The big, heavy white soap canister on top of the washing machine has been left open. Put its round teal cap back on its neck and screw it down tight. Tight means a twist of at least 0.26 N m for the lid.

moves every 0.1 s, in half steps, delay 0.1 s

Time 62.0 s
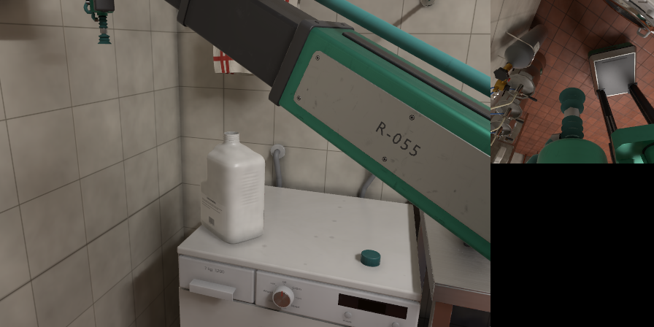C517 R435499441499600501590500543040e453462426

hold
R504508502
R508520504
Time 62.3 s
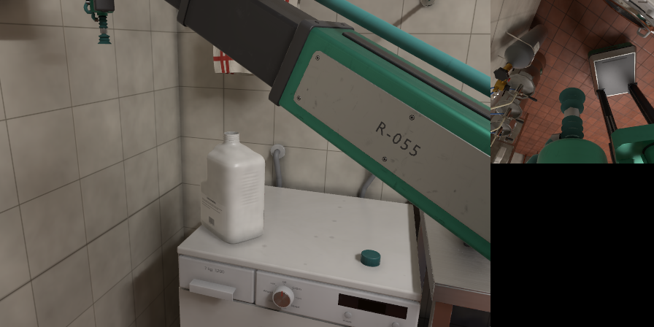C517 R435499441499600501590500543040e453462426

R520540507
R535564512
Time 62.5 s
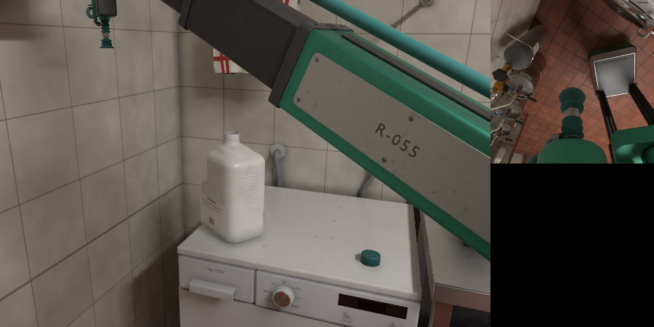C517 R437502442499600501590500543040e454464426

R553576517500498500500
R565580521500496500500
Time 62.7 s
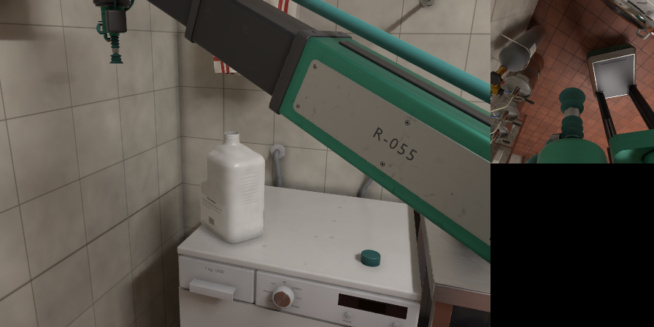C517 R441510443499600500590500543040e457470427

R575582524500492500500
R581578524500488500500
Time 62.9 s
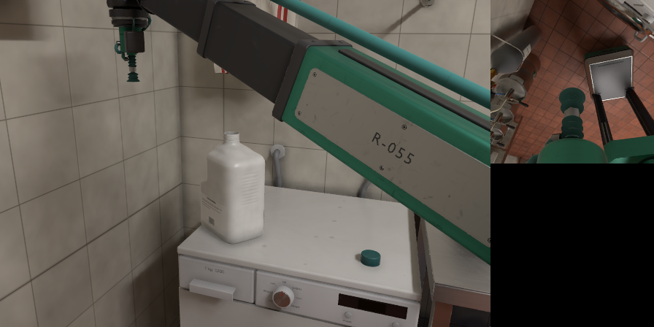C517 R448518446499600500589500545040e463477429

R585570524500484500500
R589566524500480500500
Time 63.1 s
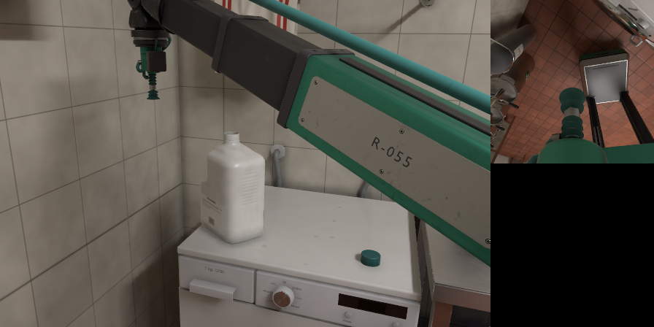C517 R457527448499600500587501549040e471485430

R591562523500478500500
R593560523502478500500
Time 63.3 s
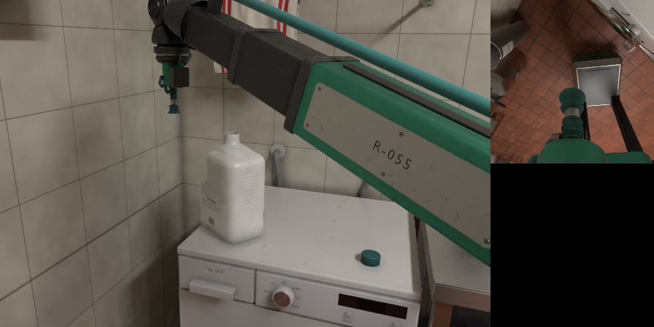C517 R466534451499600500583501556040e480491432

R595556523502480500500
R597556525500478498500
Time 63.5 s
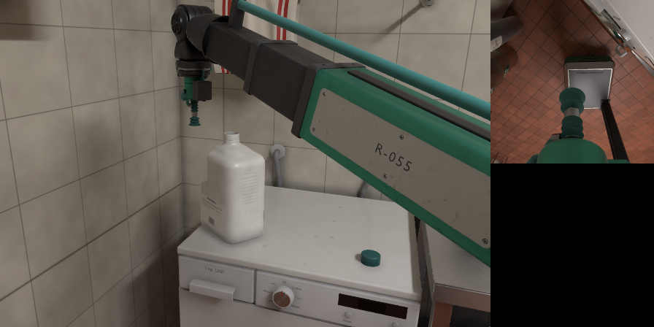C517 R476540453499600501578501562040e489497433

R595554523500478498500
R595552523500478500500
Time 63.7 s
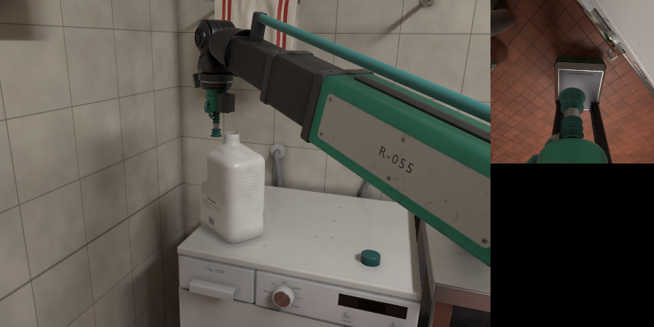C517 R487546456499600500573501568040e498503435

R597550523500480500500
R597548523500480500500
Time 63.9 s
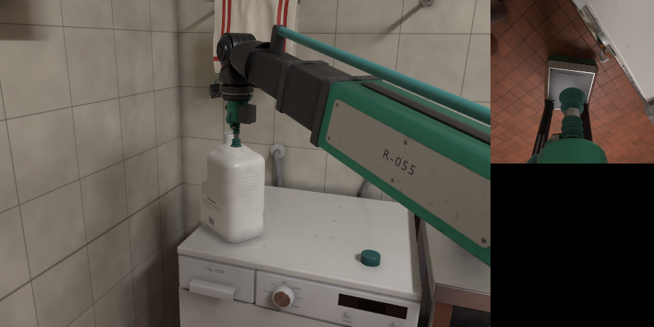C517 R497552458499600500567501574040e507508437

R597550523500478498500
R597550521502478498500
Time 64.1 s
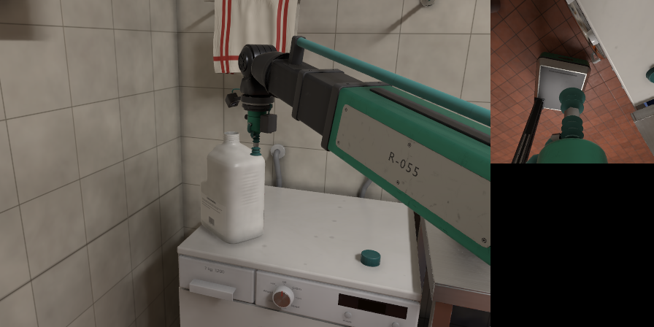C517 R508557461499600500561501579040e517512438

R597550521502478500500
R599550521500478500500
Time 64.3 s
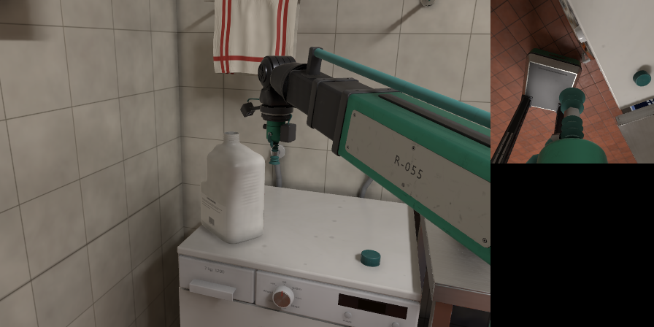C517 R518562463499600500555500584040e525517440

R599550523500480498500
R597550523500480498500
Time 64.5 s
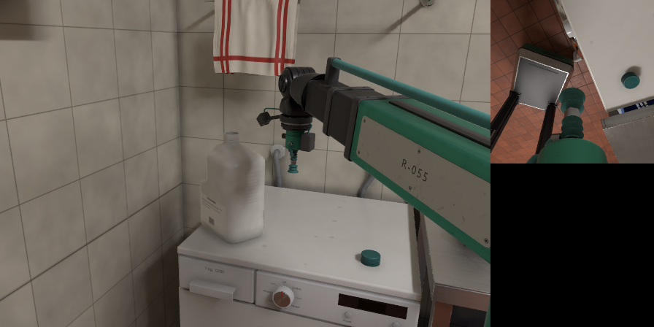C517 R529568465499600500548501588040e535522441

R597554521500478500500
R597556521500478500500
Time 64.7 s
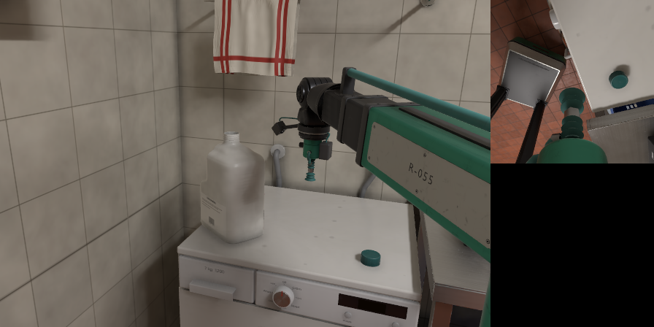C517 R539573468499600500541501591040e543526443

R593556519500478498500
R591560519500478498500
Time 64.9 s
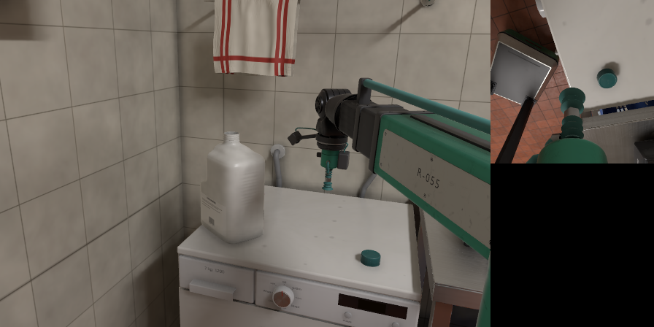C517 R550579470499600500533501594040e552531445

R587564518500480500500
R587570518500480500500
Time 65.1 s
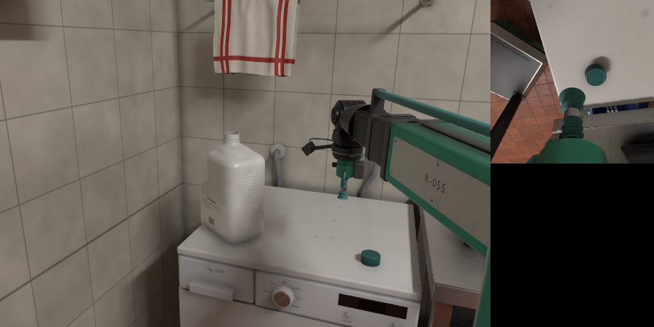C517 R559586472499600500526501597040e560536447

R577572514500478500500
R566574511502478498500
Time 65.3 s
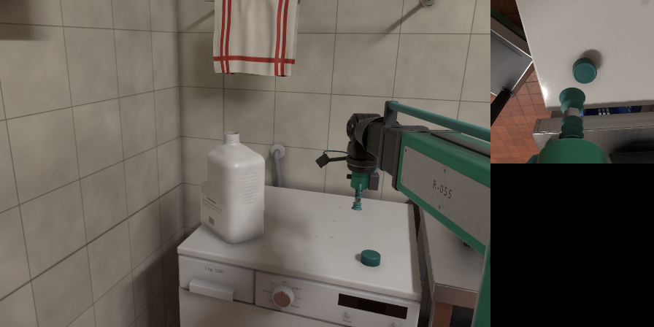C517 R568594474499600499518501598040e568543449

R546560508502480498500
R528542503500482500500
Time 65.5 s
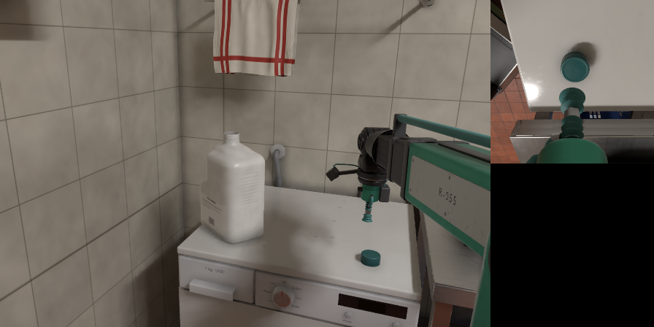C517 R575601475499600500510500599040e574549450

R512524501500488500500
R504510500
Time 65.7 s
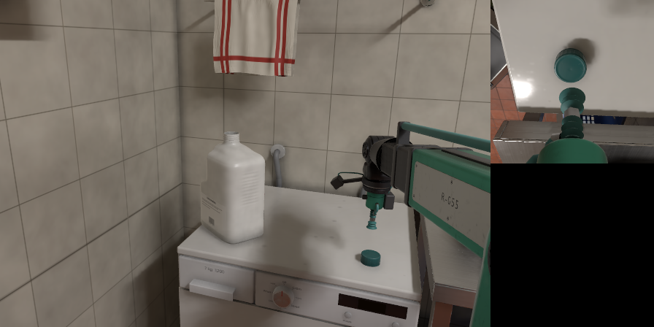C517 R577605475499600500504500600040e577554451

hold
hold
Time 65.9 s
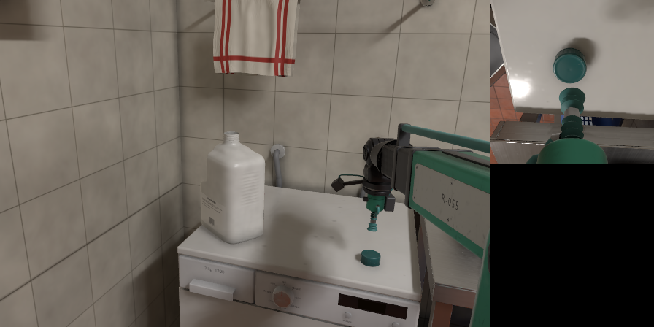C517 R577606475499600500503500600040e577555451

R500500500500500500460
R502510498
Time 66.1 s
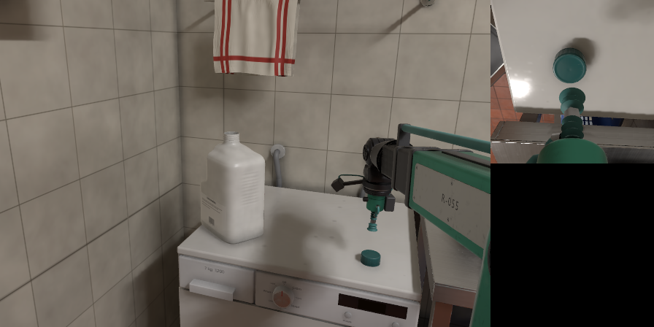C517 R577606475499600500503500600040e577555451

R502526498
R502548496
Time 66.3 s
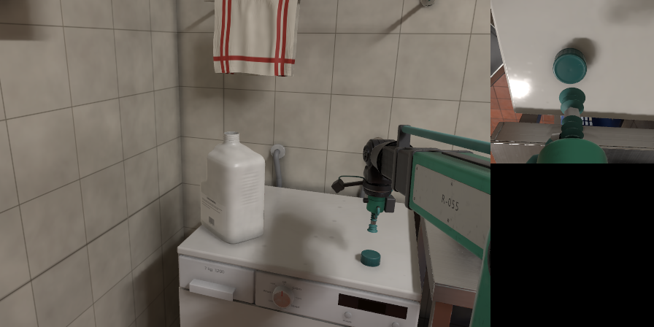C517 R578607475499600500503500600040e577555450

R502560496
R502552498
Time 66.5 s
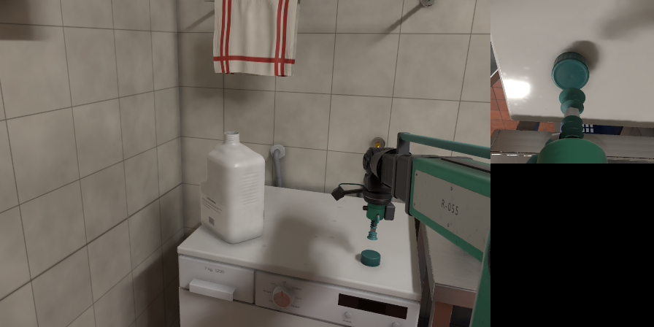C517 R578613475499600500503500600000e578559450

R502538498
R500526500
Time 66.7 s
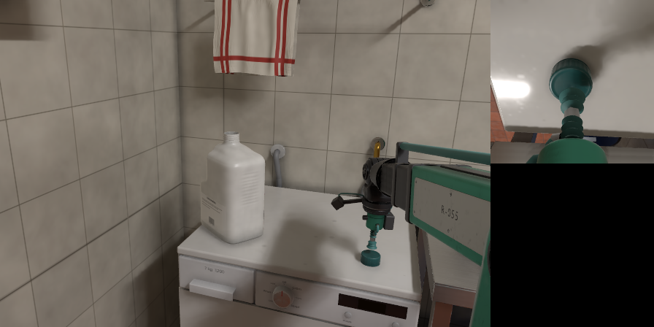C517 R578618475499600500503500600000e578564450

R500520500
R500514500
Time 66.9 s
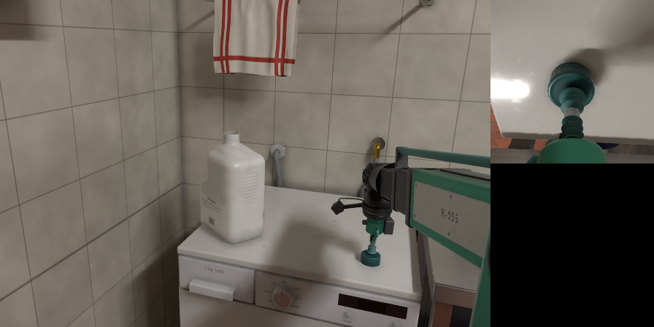C517 R578621475499600500503500600000e578567450

R500510500
R500506500
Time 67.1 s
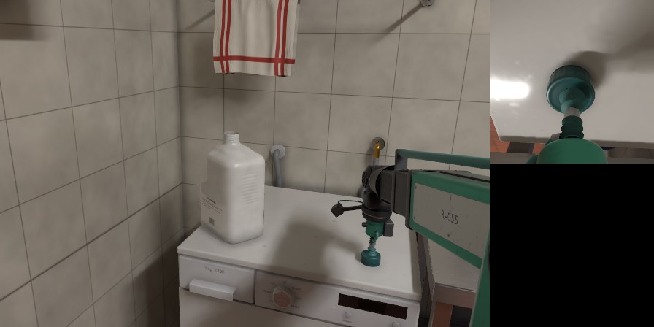C517 R578622475499600500503500600000e578568450

R500506500
hold
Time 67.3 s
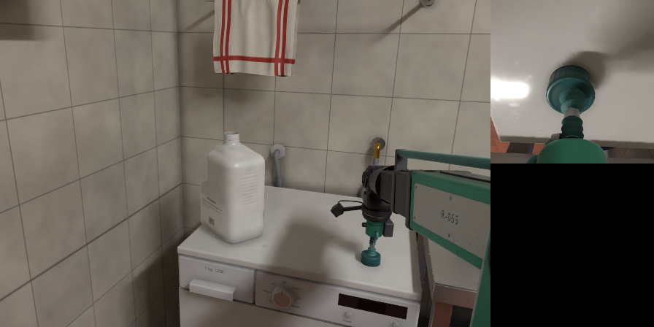C517 R578622475499600500503500600000e578568450

hold
R500492500500494500500
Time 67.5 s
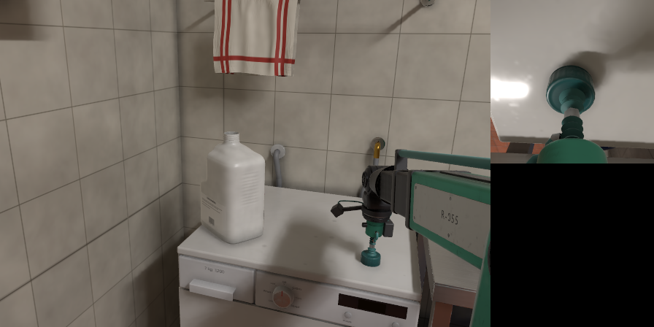C517 R578622475499600500503500600000e578568450

R498476500500488500500
R496444502500484500500
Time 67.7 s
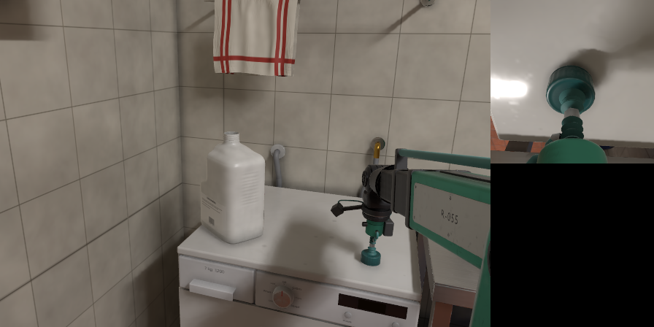C517 R578621475499600500500500600000e578568450

R492416504500482500500
R486402507498482500500
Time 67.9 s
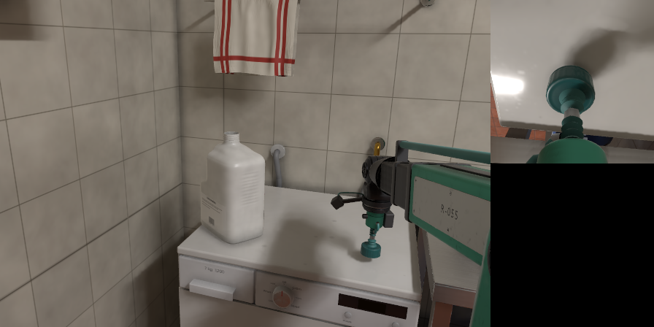C517 R577614475499600500494500600000e577564450

R479398511498482500500
R471396515500482500500
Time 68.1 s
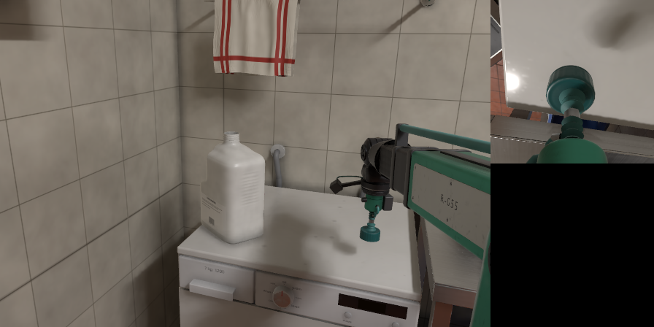C517 R576603476499600499487501599000e576555451

R465398518500482500500
R457400522500480500500
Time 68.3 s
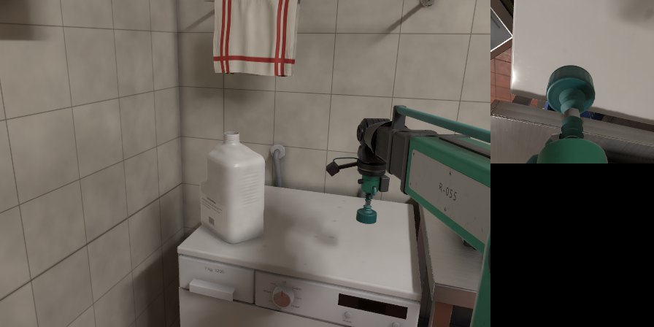C517 R572592477500600500481500598000e574545452

R451404526500480500500
R445410527500482502500
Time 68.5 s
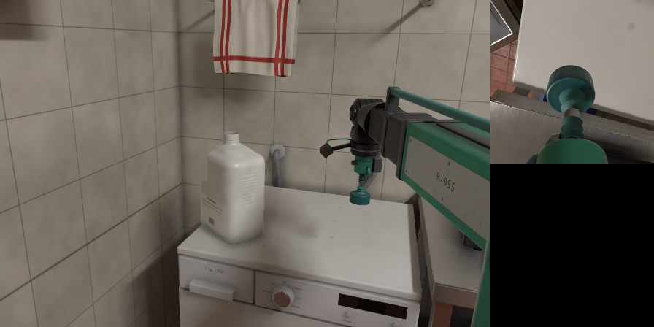C517 R568581480500600499473500596000e570536454

R440416531500482502500
R432418535500482500500
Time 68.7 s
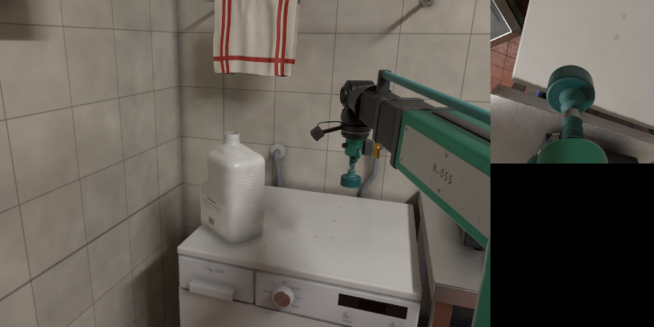C517 R562572483499600499467500594000e565528457

R430424537500482500500
R426430536500482500500
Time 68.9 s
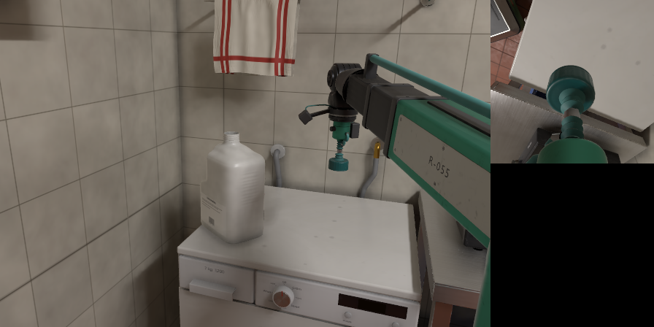C517 R554563486500600500461500592000e559520461

R422434540500482500500
R418440542500482500500
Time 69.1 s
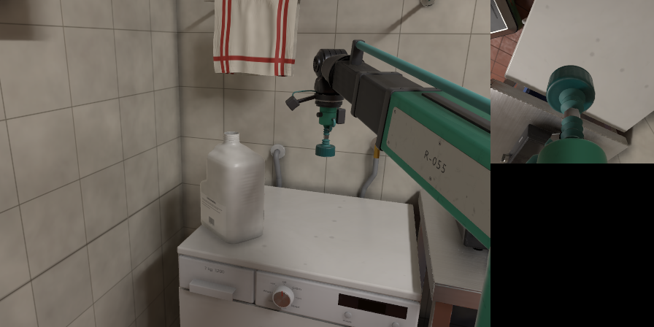C517 R546556490500600500455500589000e552514465

R416444544500482502500
R414450544500482502500
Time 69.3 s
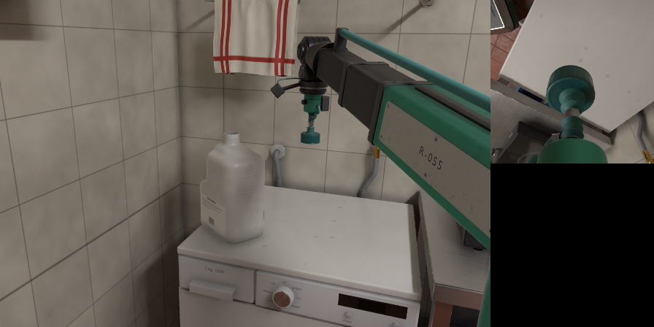C517 R537550495500600499449500586000e544508470

R410456546500480500500
R407464547500480500500
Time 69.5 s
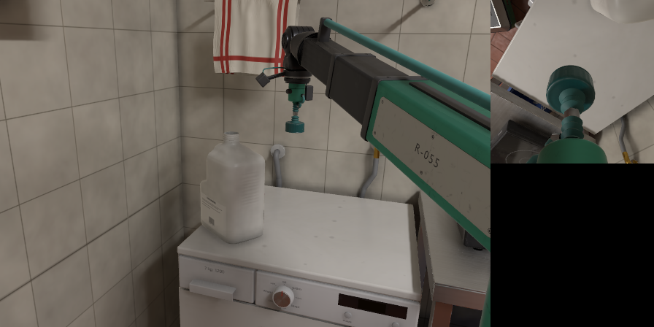C517 R528544500500600499443500582000e536503475

R406466547500482500500
R403472549500482500500
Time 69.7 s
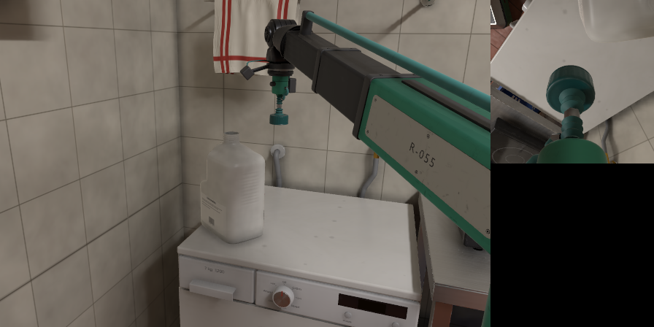C517 R518540505500600499437500578000e528499480

R405480549500482500500
R407486547500482502500
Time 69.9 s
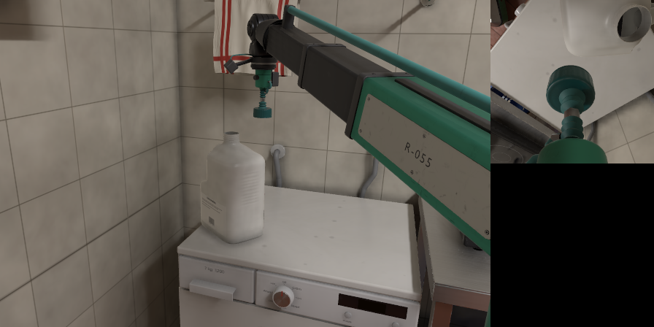C517 R508538510500600499432501573000e518496486

R420490540500482502500
R442494529500484500500
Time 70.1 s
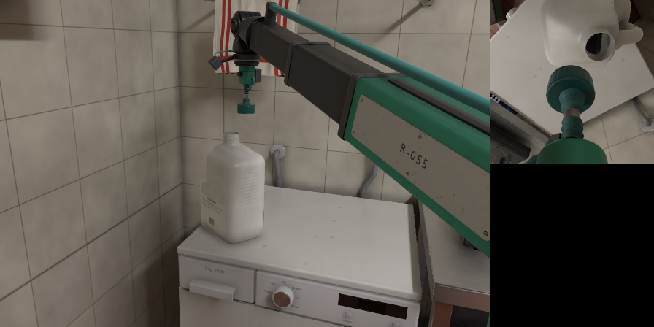C517 R498536515500600499427500569000e509494491

R463498518500486500500
R484500509
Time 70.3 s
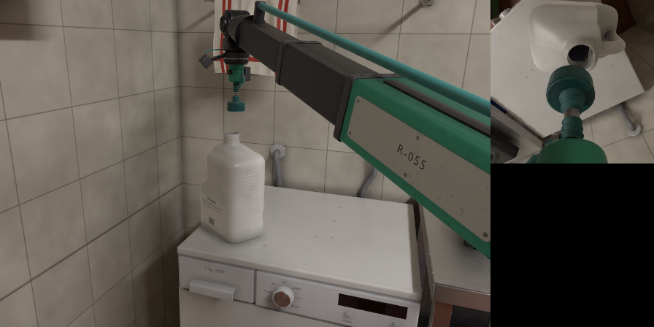C517 R492536517500600499423501564000e503493495

R496500504
R500500500
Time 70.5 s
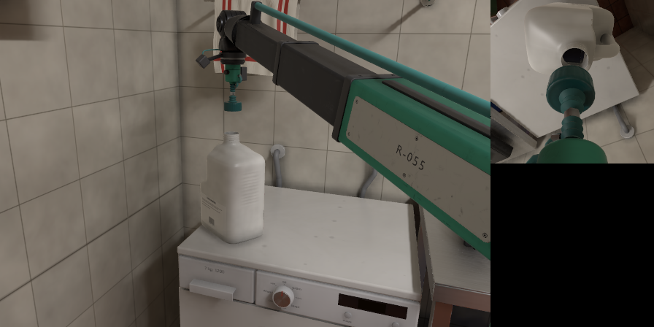C517 R491536518500600499422501563000e501493496

hold
R500502500
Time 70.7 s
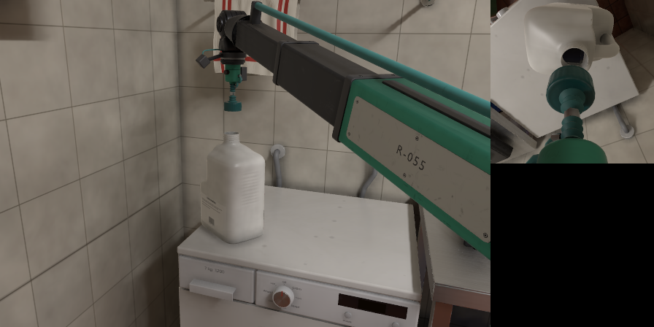C517 R491536518500600499422500563000e501493496

R500512502
R498526504500498500500
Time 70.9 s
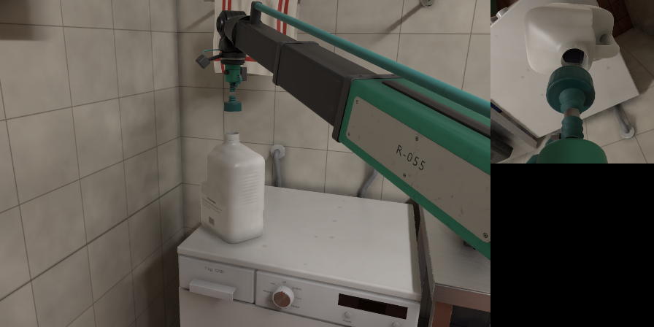C517 R491536518500600499422500563000e501494496

R496548506500490500500
R496564506500484500500
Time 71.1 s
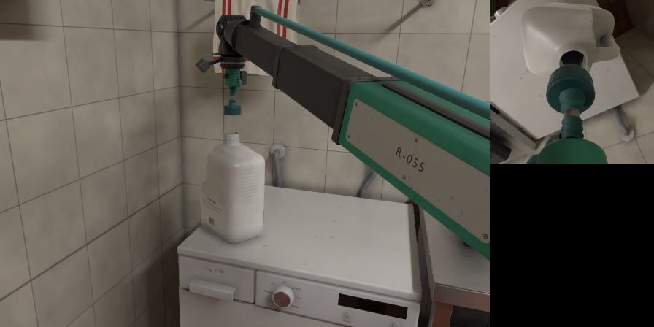C517 R491539519500600499421500562000e500496496

R498558504500476500500
R500538502500468500500
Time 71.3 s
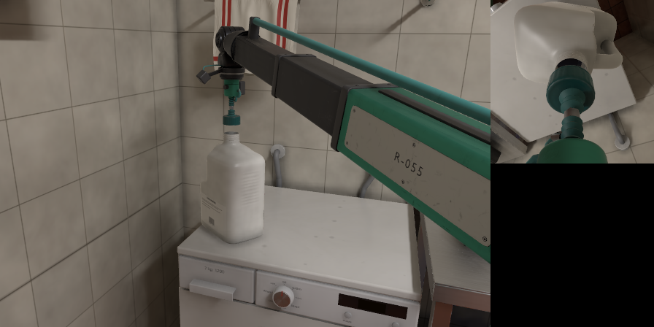C517 R490547519500600499417501556000e500502497

R500522500500464500500
R500512500500462500500
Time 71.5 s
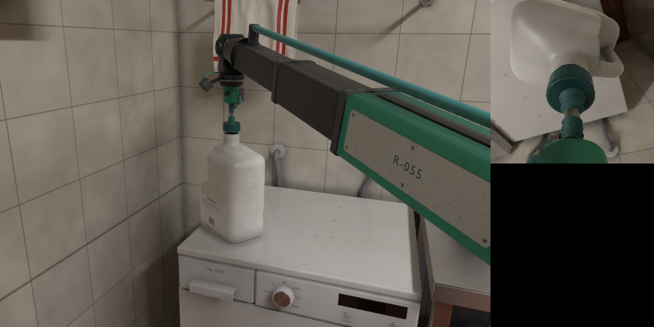C517 R490550519500600499411501545000e500506497

R500508500500462500500
R500506500500460500500
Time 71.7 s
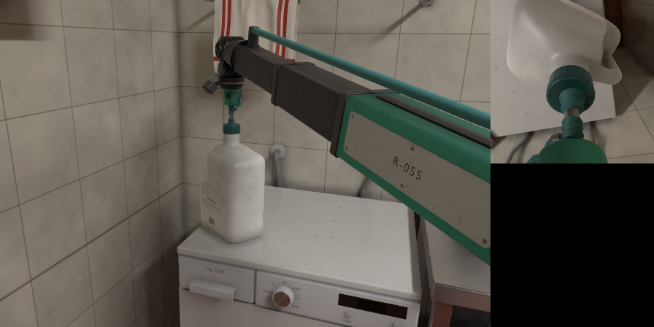C517 R490551519500600499405501532000e500507497

R500508500500460500500
R500510500500462500500
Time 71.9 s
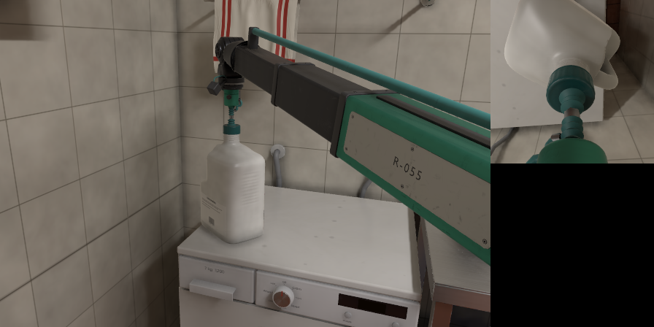C517 R490551519500600499402500517000e500507497

R500514500500468500500
R500516500500472500500
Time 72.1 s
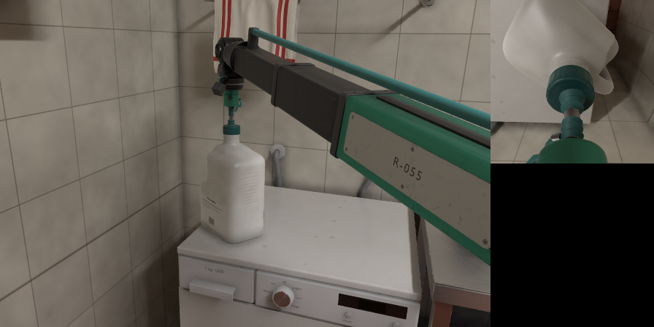C517 R490552519500600499400500504000e500508497

R500512500500484500500
R500510500
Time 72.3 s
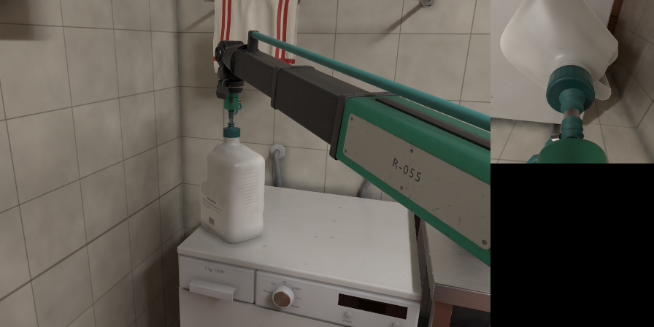C517 R490554519500600499400500495000e500509497

R500510500
hold
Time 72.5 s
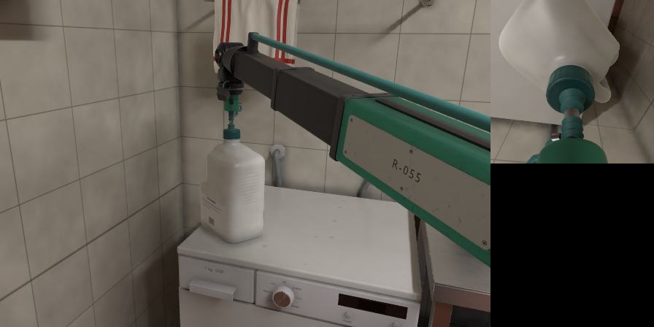C517 R490555519500600499400500494000e500510497

R500502502
R500502502500500500500
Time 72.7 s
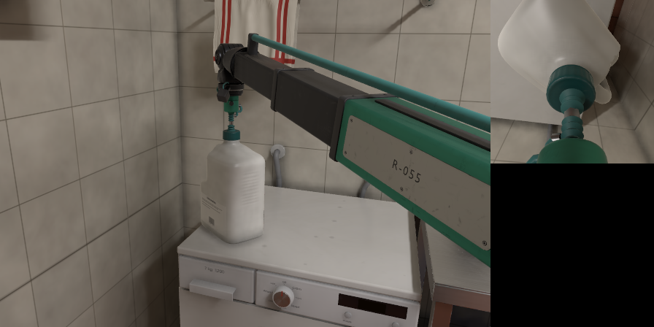C517 R490555519500600499400500494000e500511497

hold
hold
R500506502500514500500
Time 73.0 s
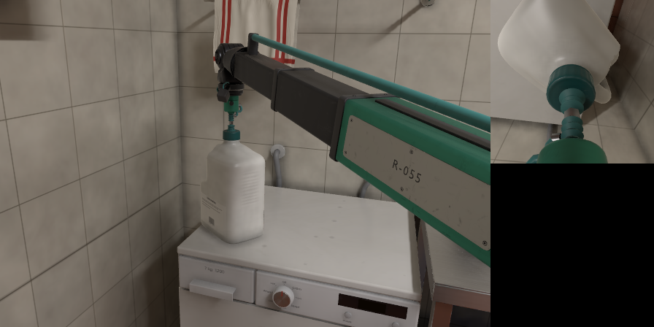C517 R490555519500600499400500494000e500511497

R500512502500540500500
R500516502500562500500
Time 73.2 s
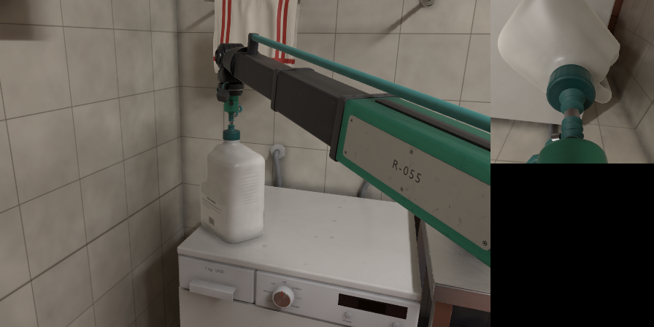C517 R490555519500600500400500498000e500511497

R500520502498572500500
R500520502498576500500
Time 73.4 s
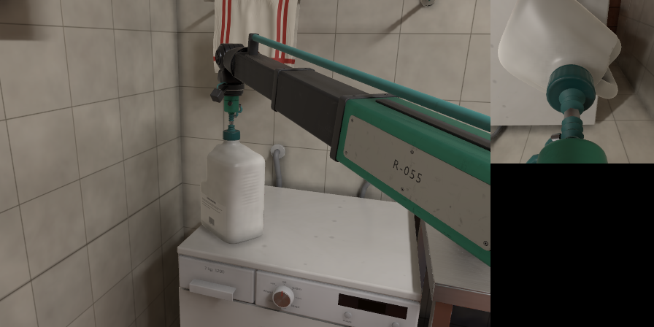C517 R490555519500600500402500519000e500511497

R498520502498574500500
R498520502498574500500
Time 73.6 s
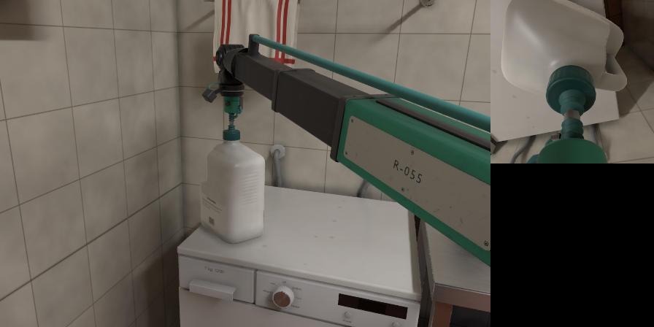C517 R490556519500600500410500544000e500512497

R498522502498574500500
R498522502500574500500
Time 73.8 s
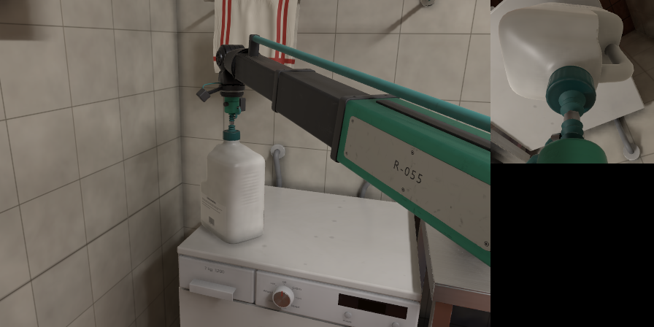C517 R491556519500600500425500566000e500512497

R498520502500576500500
R496520502498574500500
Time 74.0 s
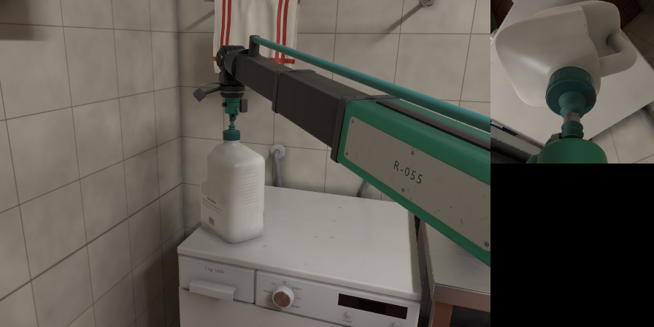C517 R491557519500600500445500584000e500512497

R496522502498576502500
R496522502498576502500
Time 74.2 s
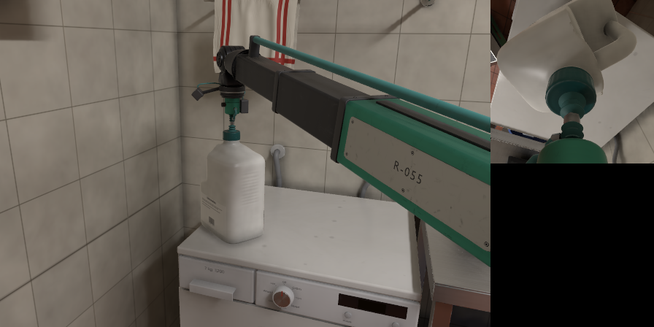C517 R491557519500600500469500595000e500512497

R496522504500574500500
R496522504500574500500
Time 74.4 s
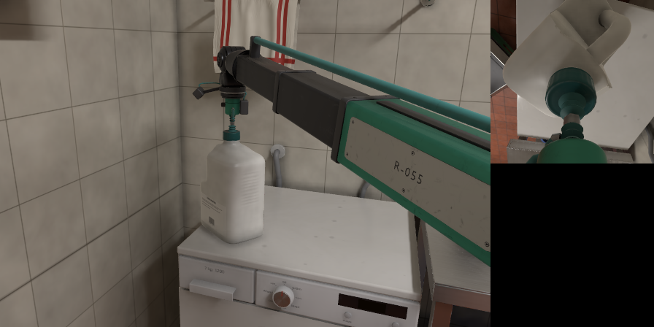C517 R491557519499600500496500600000e501513496

R496524504498576500500
R496524504498576500500
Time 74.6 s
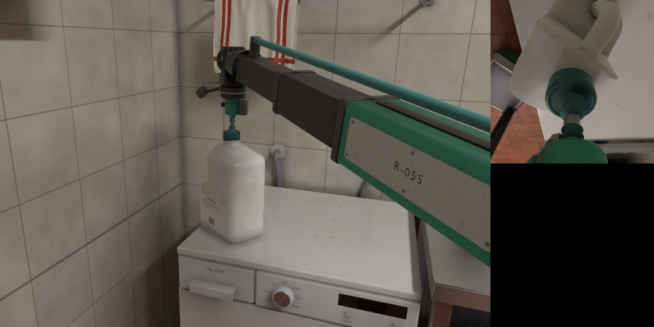C517 R491557519499600501521500598000e501513496

R496522506500574500500
R496522506500574500500
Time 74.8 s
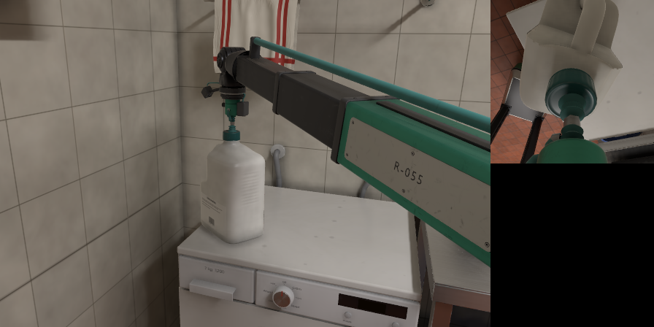C517 R491558518499600500547500588000e501513496

R496524506500574500500
R496524506498574500500
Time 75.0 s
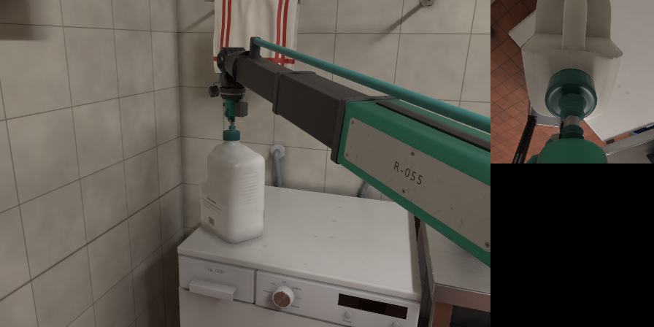C517 R491558518499600501568500573000e501513496

R496526506498574500500
R496524506498574500500
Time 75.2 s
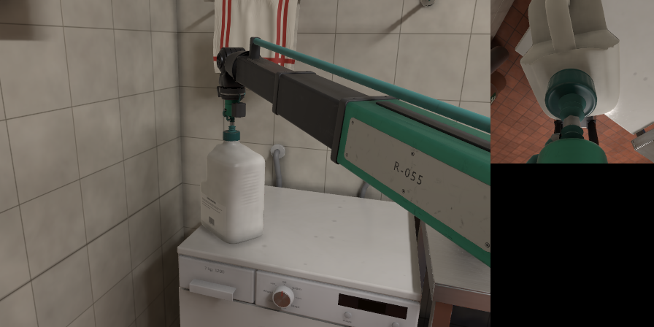C517 R491558518499600501585500553000e500513496

R496526508500574500500
R496526508500574500500
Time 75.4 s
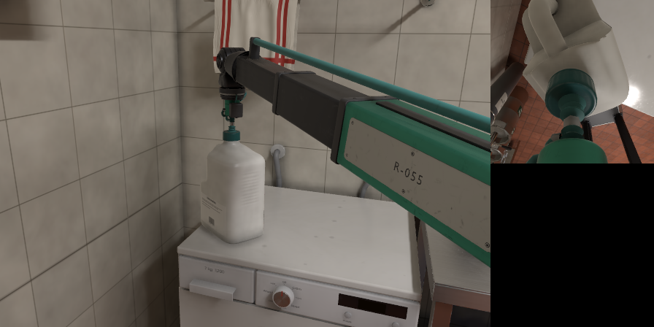C517 R491558518499600501596500528000e500514496

R496526508498576500500
R496524508498576500500
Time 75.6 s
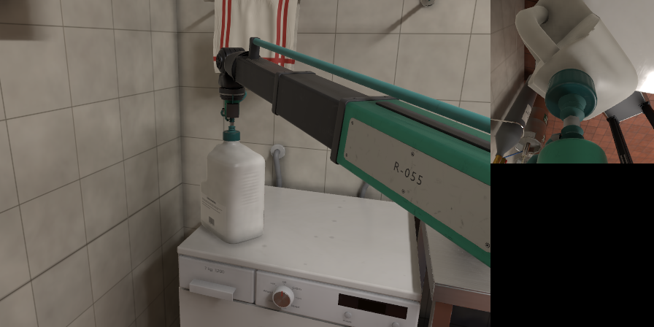C517 R491558518500600502600500502000e500514495

R498526508500574500500
R498526508500574500500
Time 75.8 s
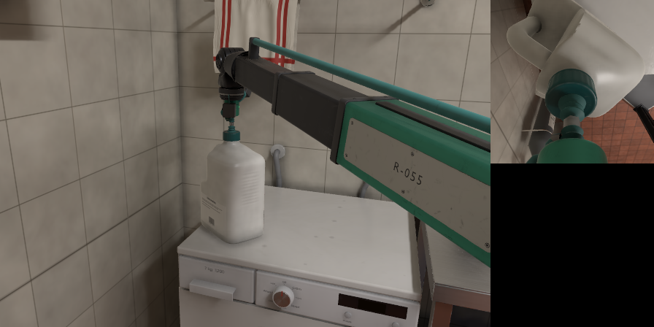C517 R490558518500600501597500476000e500514496

R498526508498576500500
R498526508498576500500
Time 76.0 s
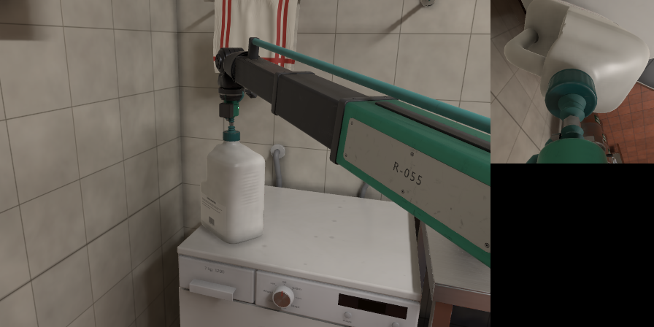C517 R490558518500600502587501451000e500514495

R498524508500576500500
R500526508500570500500
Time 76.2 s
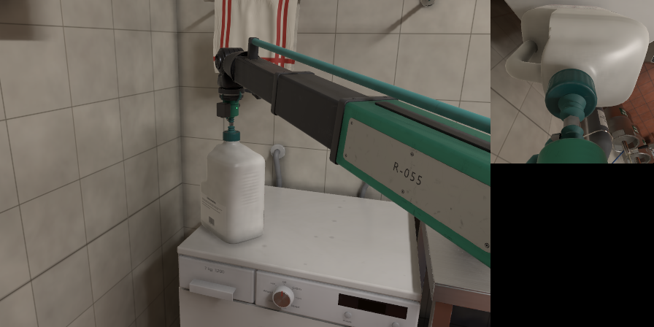C517 R490558518500600501571500430000e500514496

R500526508500556500500
R500526508498546500500
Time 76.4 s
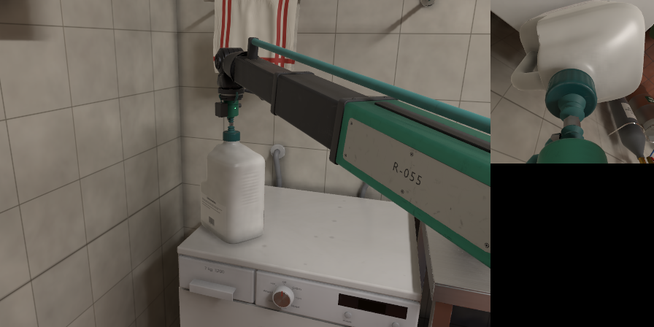C517 R490558518501600501551501414000e499514496

R500526508498538500500
R500526508500534500500
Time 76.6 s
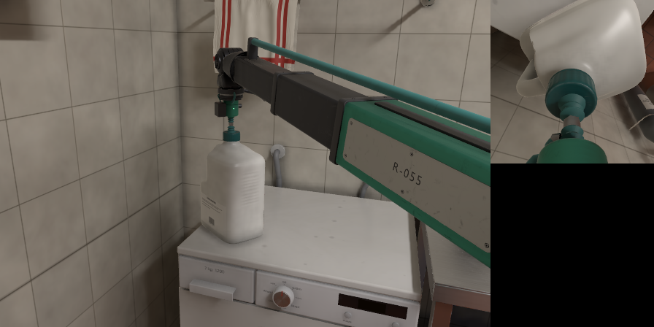C517 R490558518501600501537501407000e499514496

R500526508500534500500
R500526506500528500500
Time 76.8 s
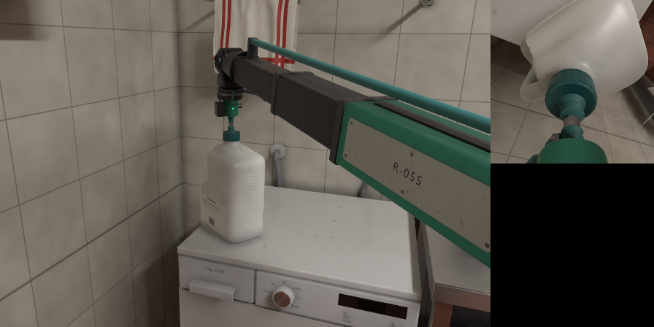C517 R490558518501600501526501403000e499514496

R498504506500492500500
hold
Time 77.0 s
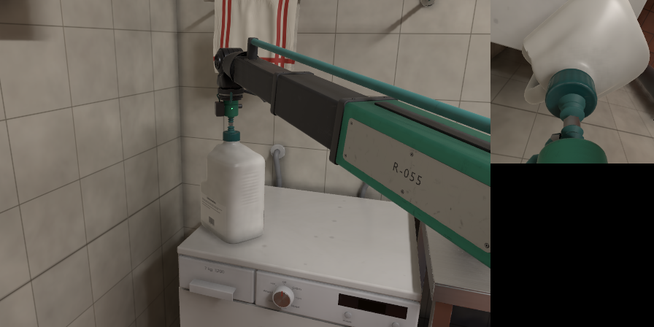C517 R490558518501600501517501401000e499514496

R500506506
R500506504
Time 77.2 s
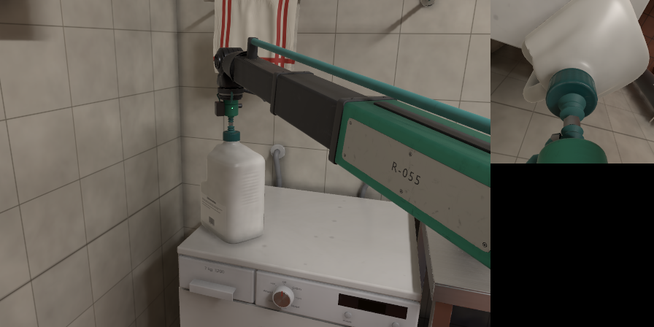C517 R490558519501600501524501403000e499513495

hold
R500506504500500500530
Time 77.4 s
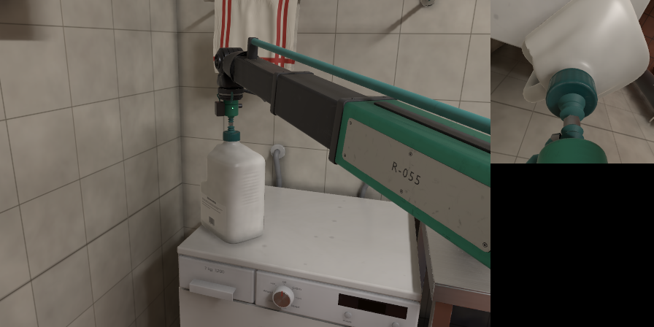C517 R490558519501600501524501403000e499513495

R500504504
R500500504
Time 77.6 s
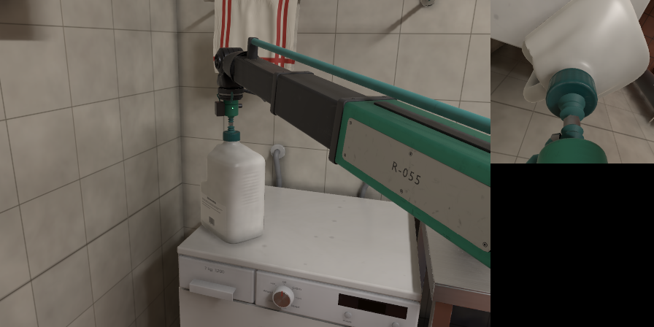C517 R490558519501600501523501403000e499513495

R500496504
R500490502
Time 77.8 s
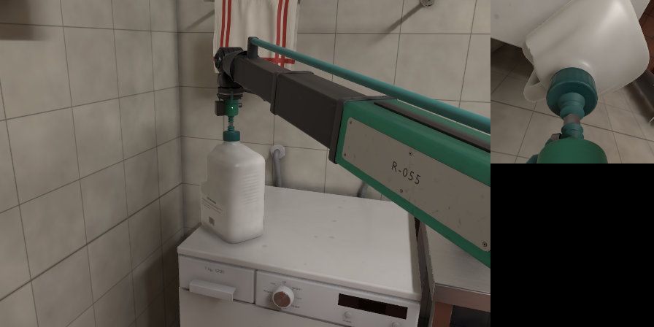C517 R490557519501600501523501403040e499513495

R500480502
R502464496
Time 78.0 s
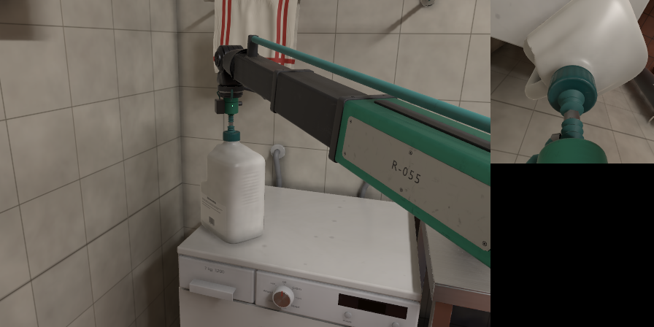C517 R490556519501600501524501403040e499512495

R507444482
R516432465
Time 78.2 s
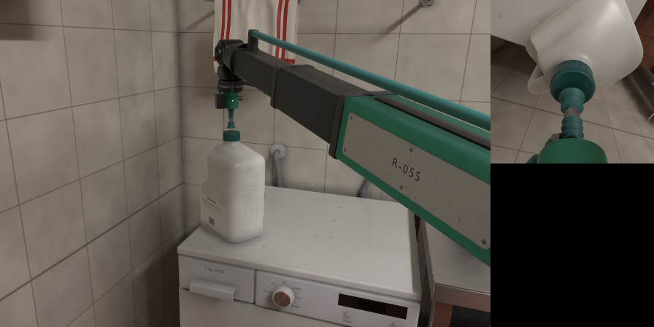C517 R490551518501600501524501403040e500509495

R523438447
R527452435
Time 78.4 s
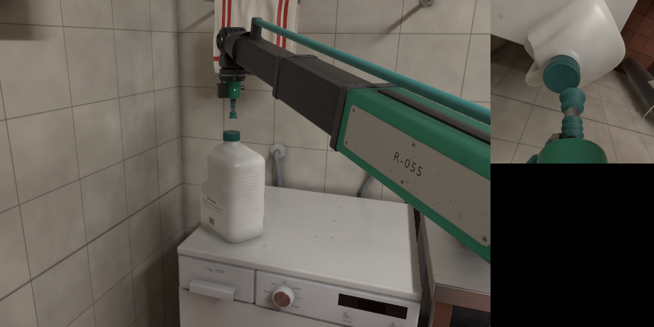C517 R492544514501600501524501403040e501502492

R530466425
R530480429
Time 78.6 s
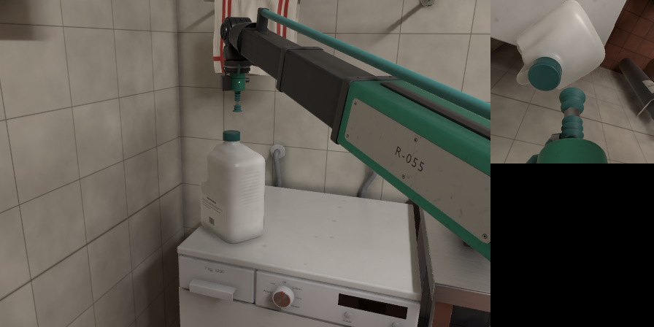C517 R495539506501600501524501403040e504498485

R523490447
R516498465
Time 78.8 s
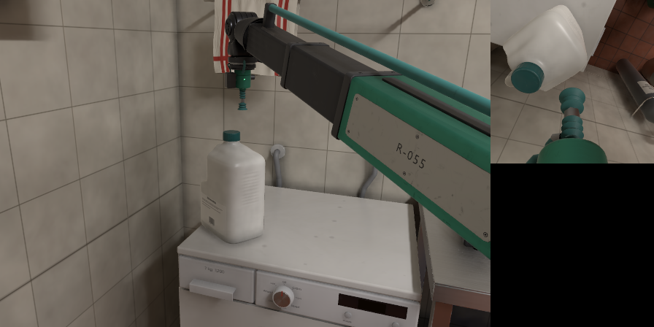C517 R498537499501600502524501403040e507496478

R507500484
hold
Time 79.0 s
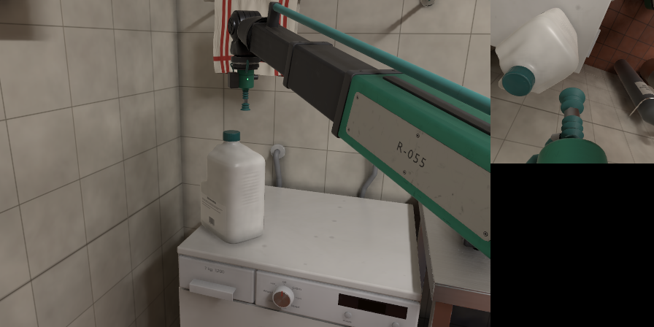C517 R500537496501600501524501403040e509495474

hold
hold
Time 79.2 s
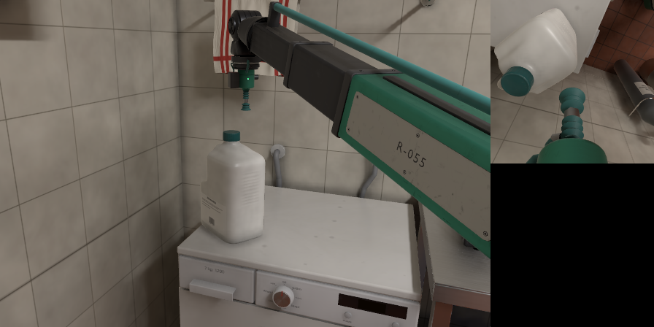C517 R500537496501600501524501403040e509495473

hold
hold
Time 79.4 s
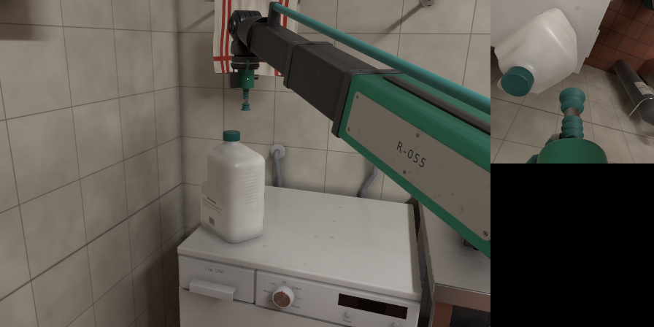C517 R500537496501600501524501403040e509495473

hold
hold
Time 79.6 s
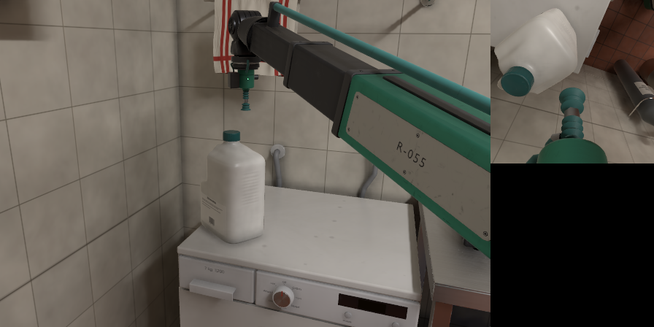C517 R500537496501600501524501403040e509495473

hold
hold
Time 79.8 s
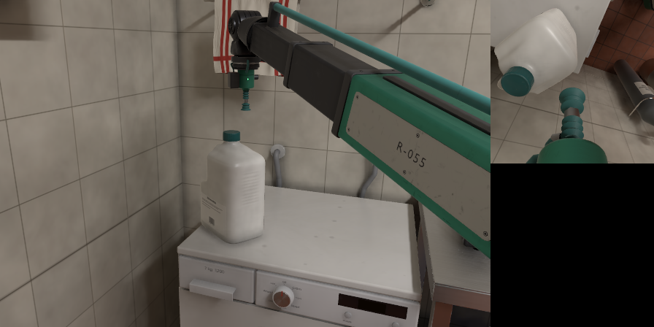C517 R500537496501600501524501403040e509495473

hold
hold
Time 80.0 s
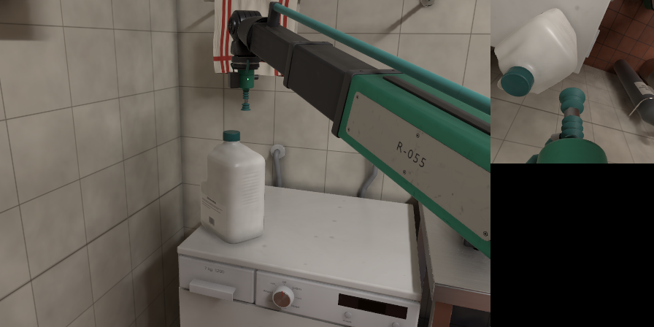C517 R500537496501600501524501403040e509495473

hold
hold
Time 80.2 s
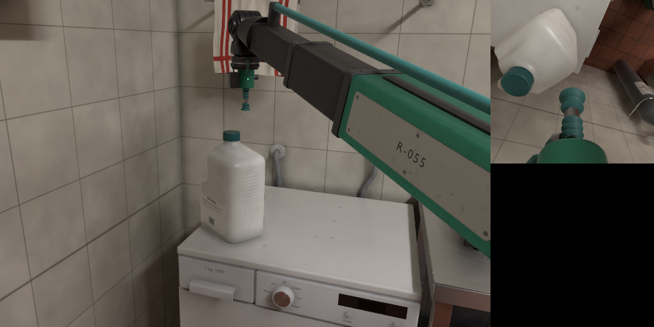C517 R500537496501600501524501403040e509495473

hold
hold
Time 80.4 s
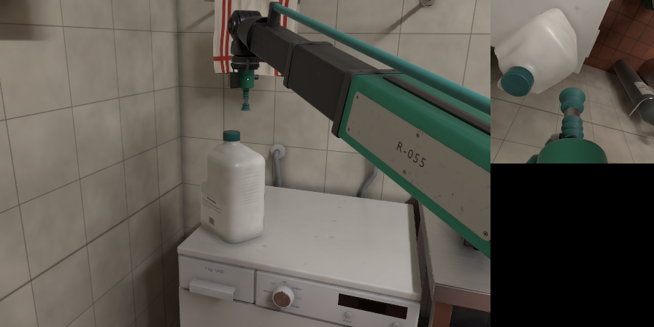C517 R500537496501600501524501403040e509495473

done
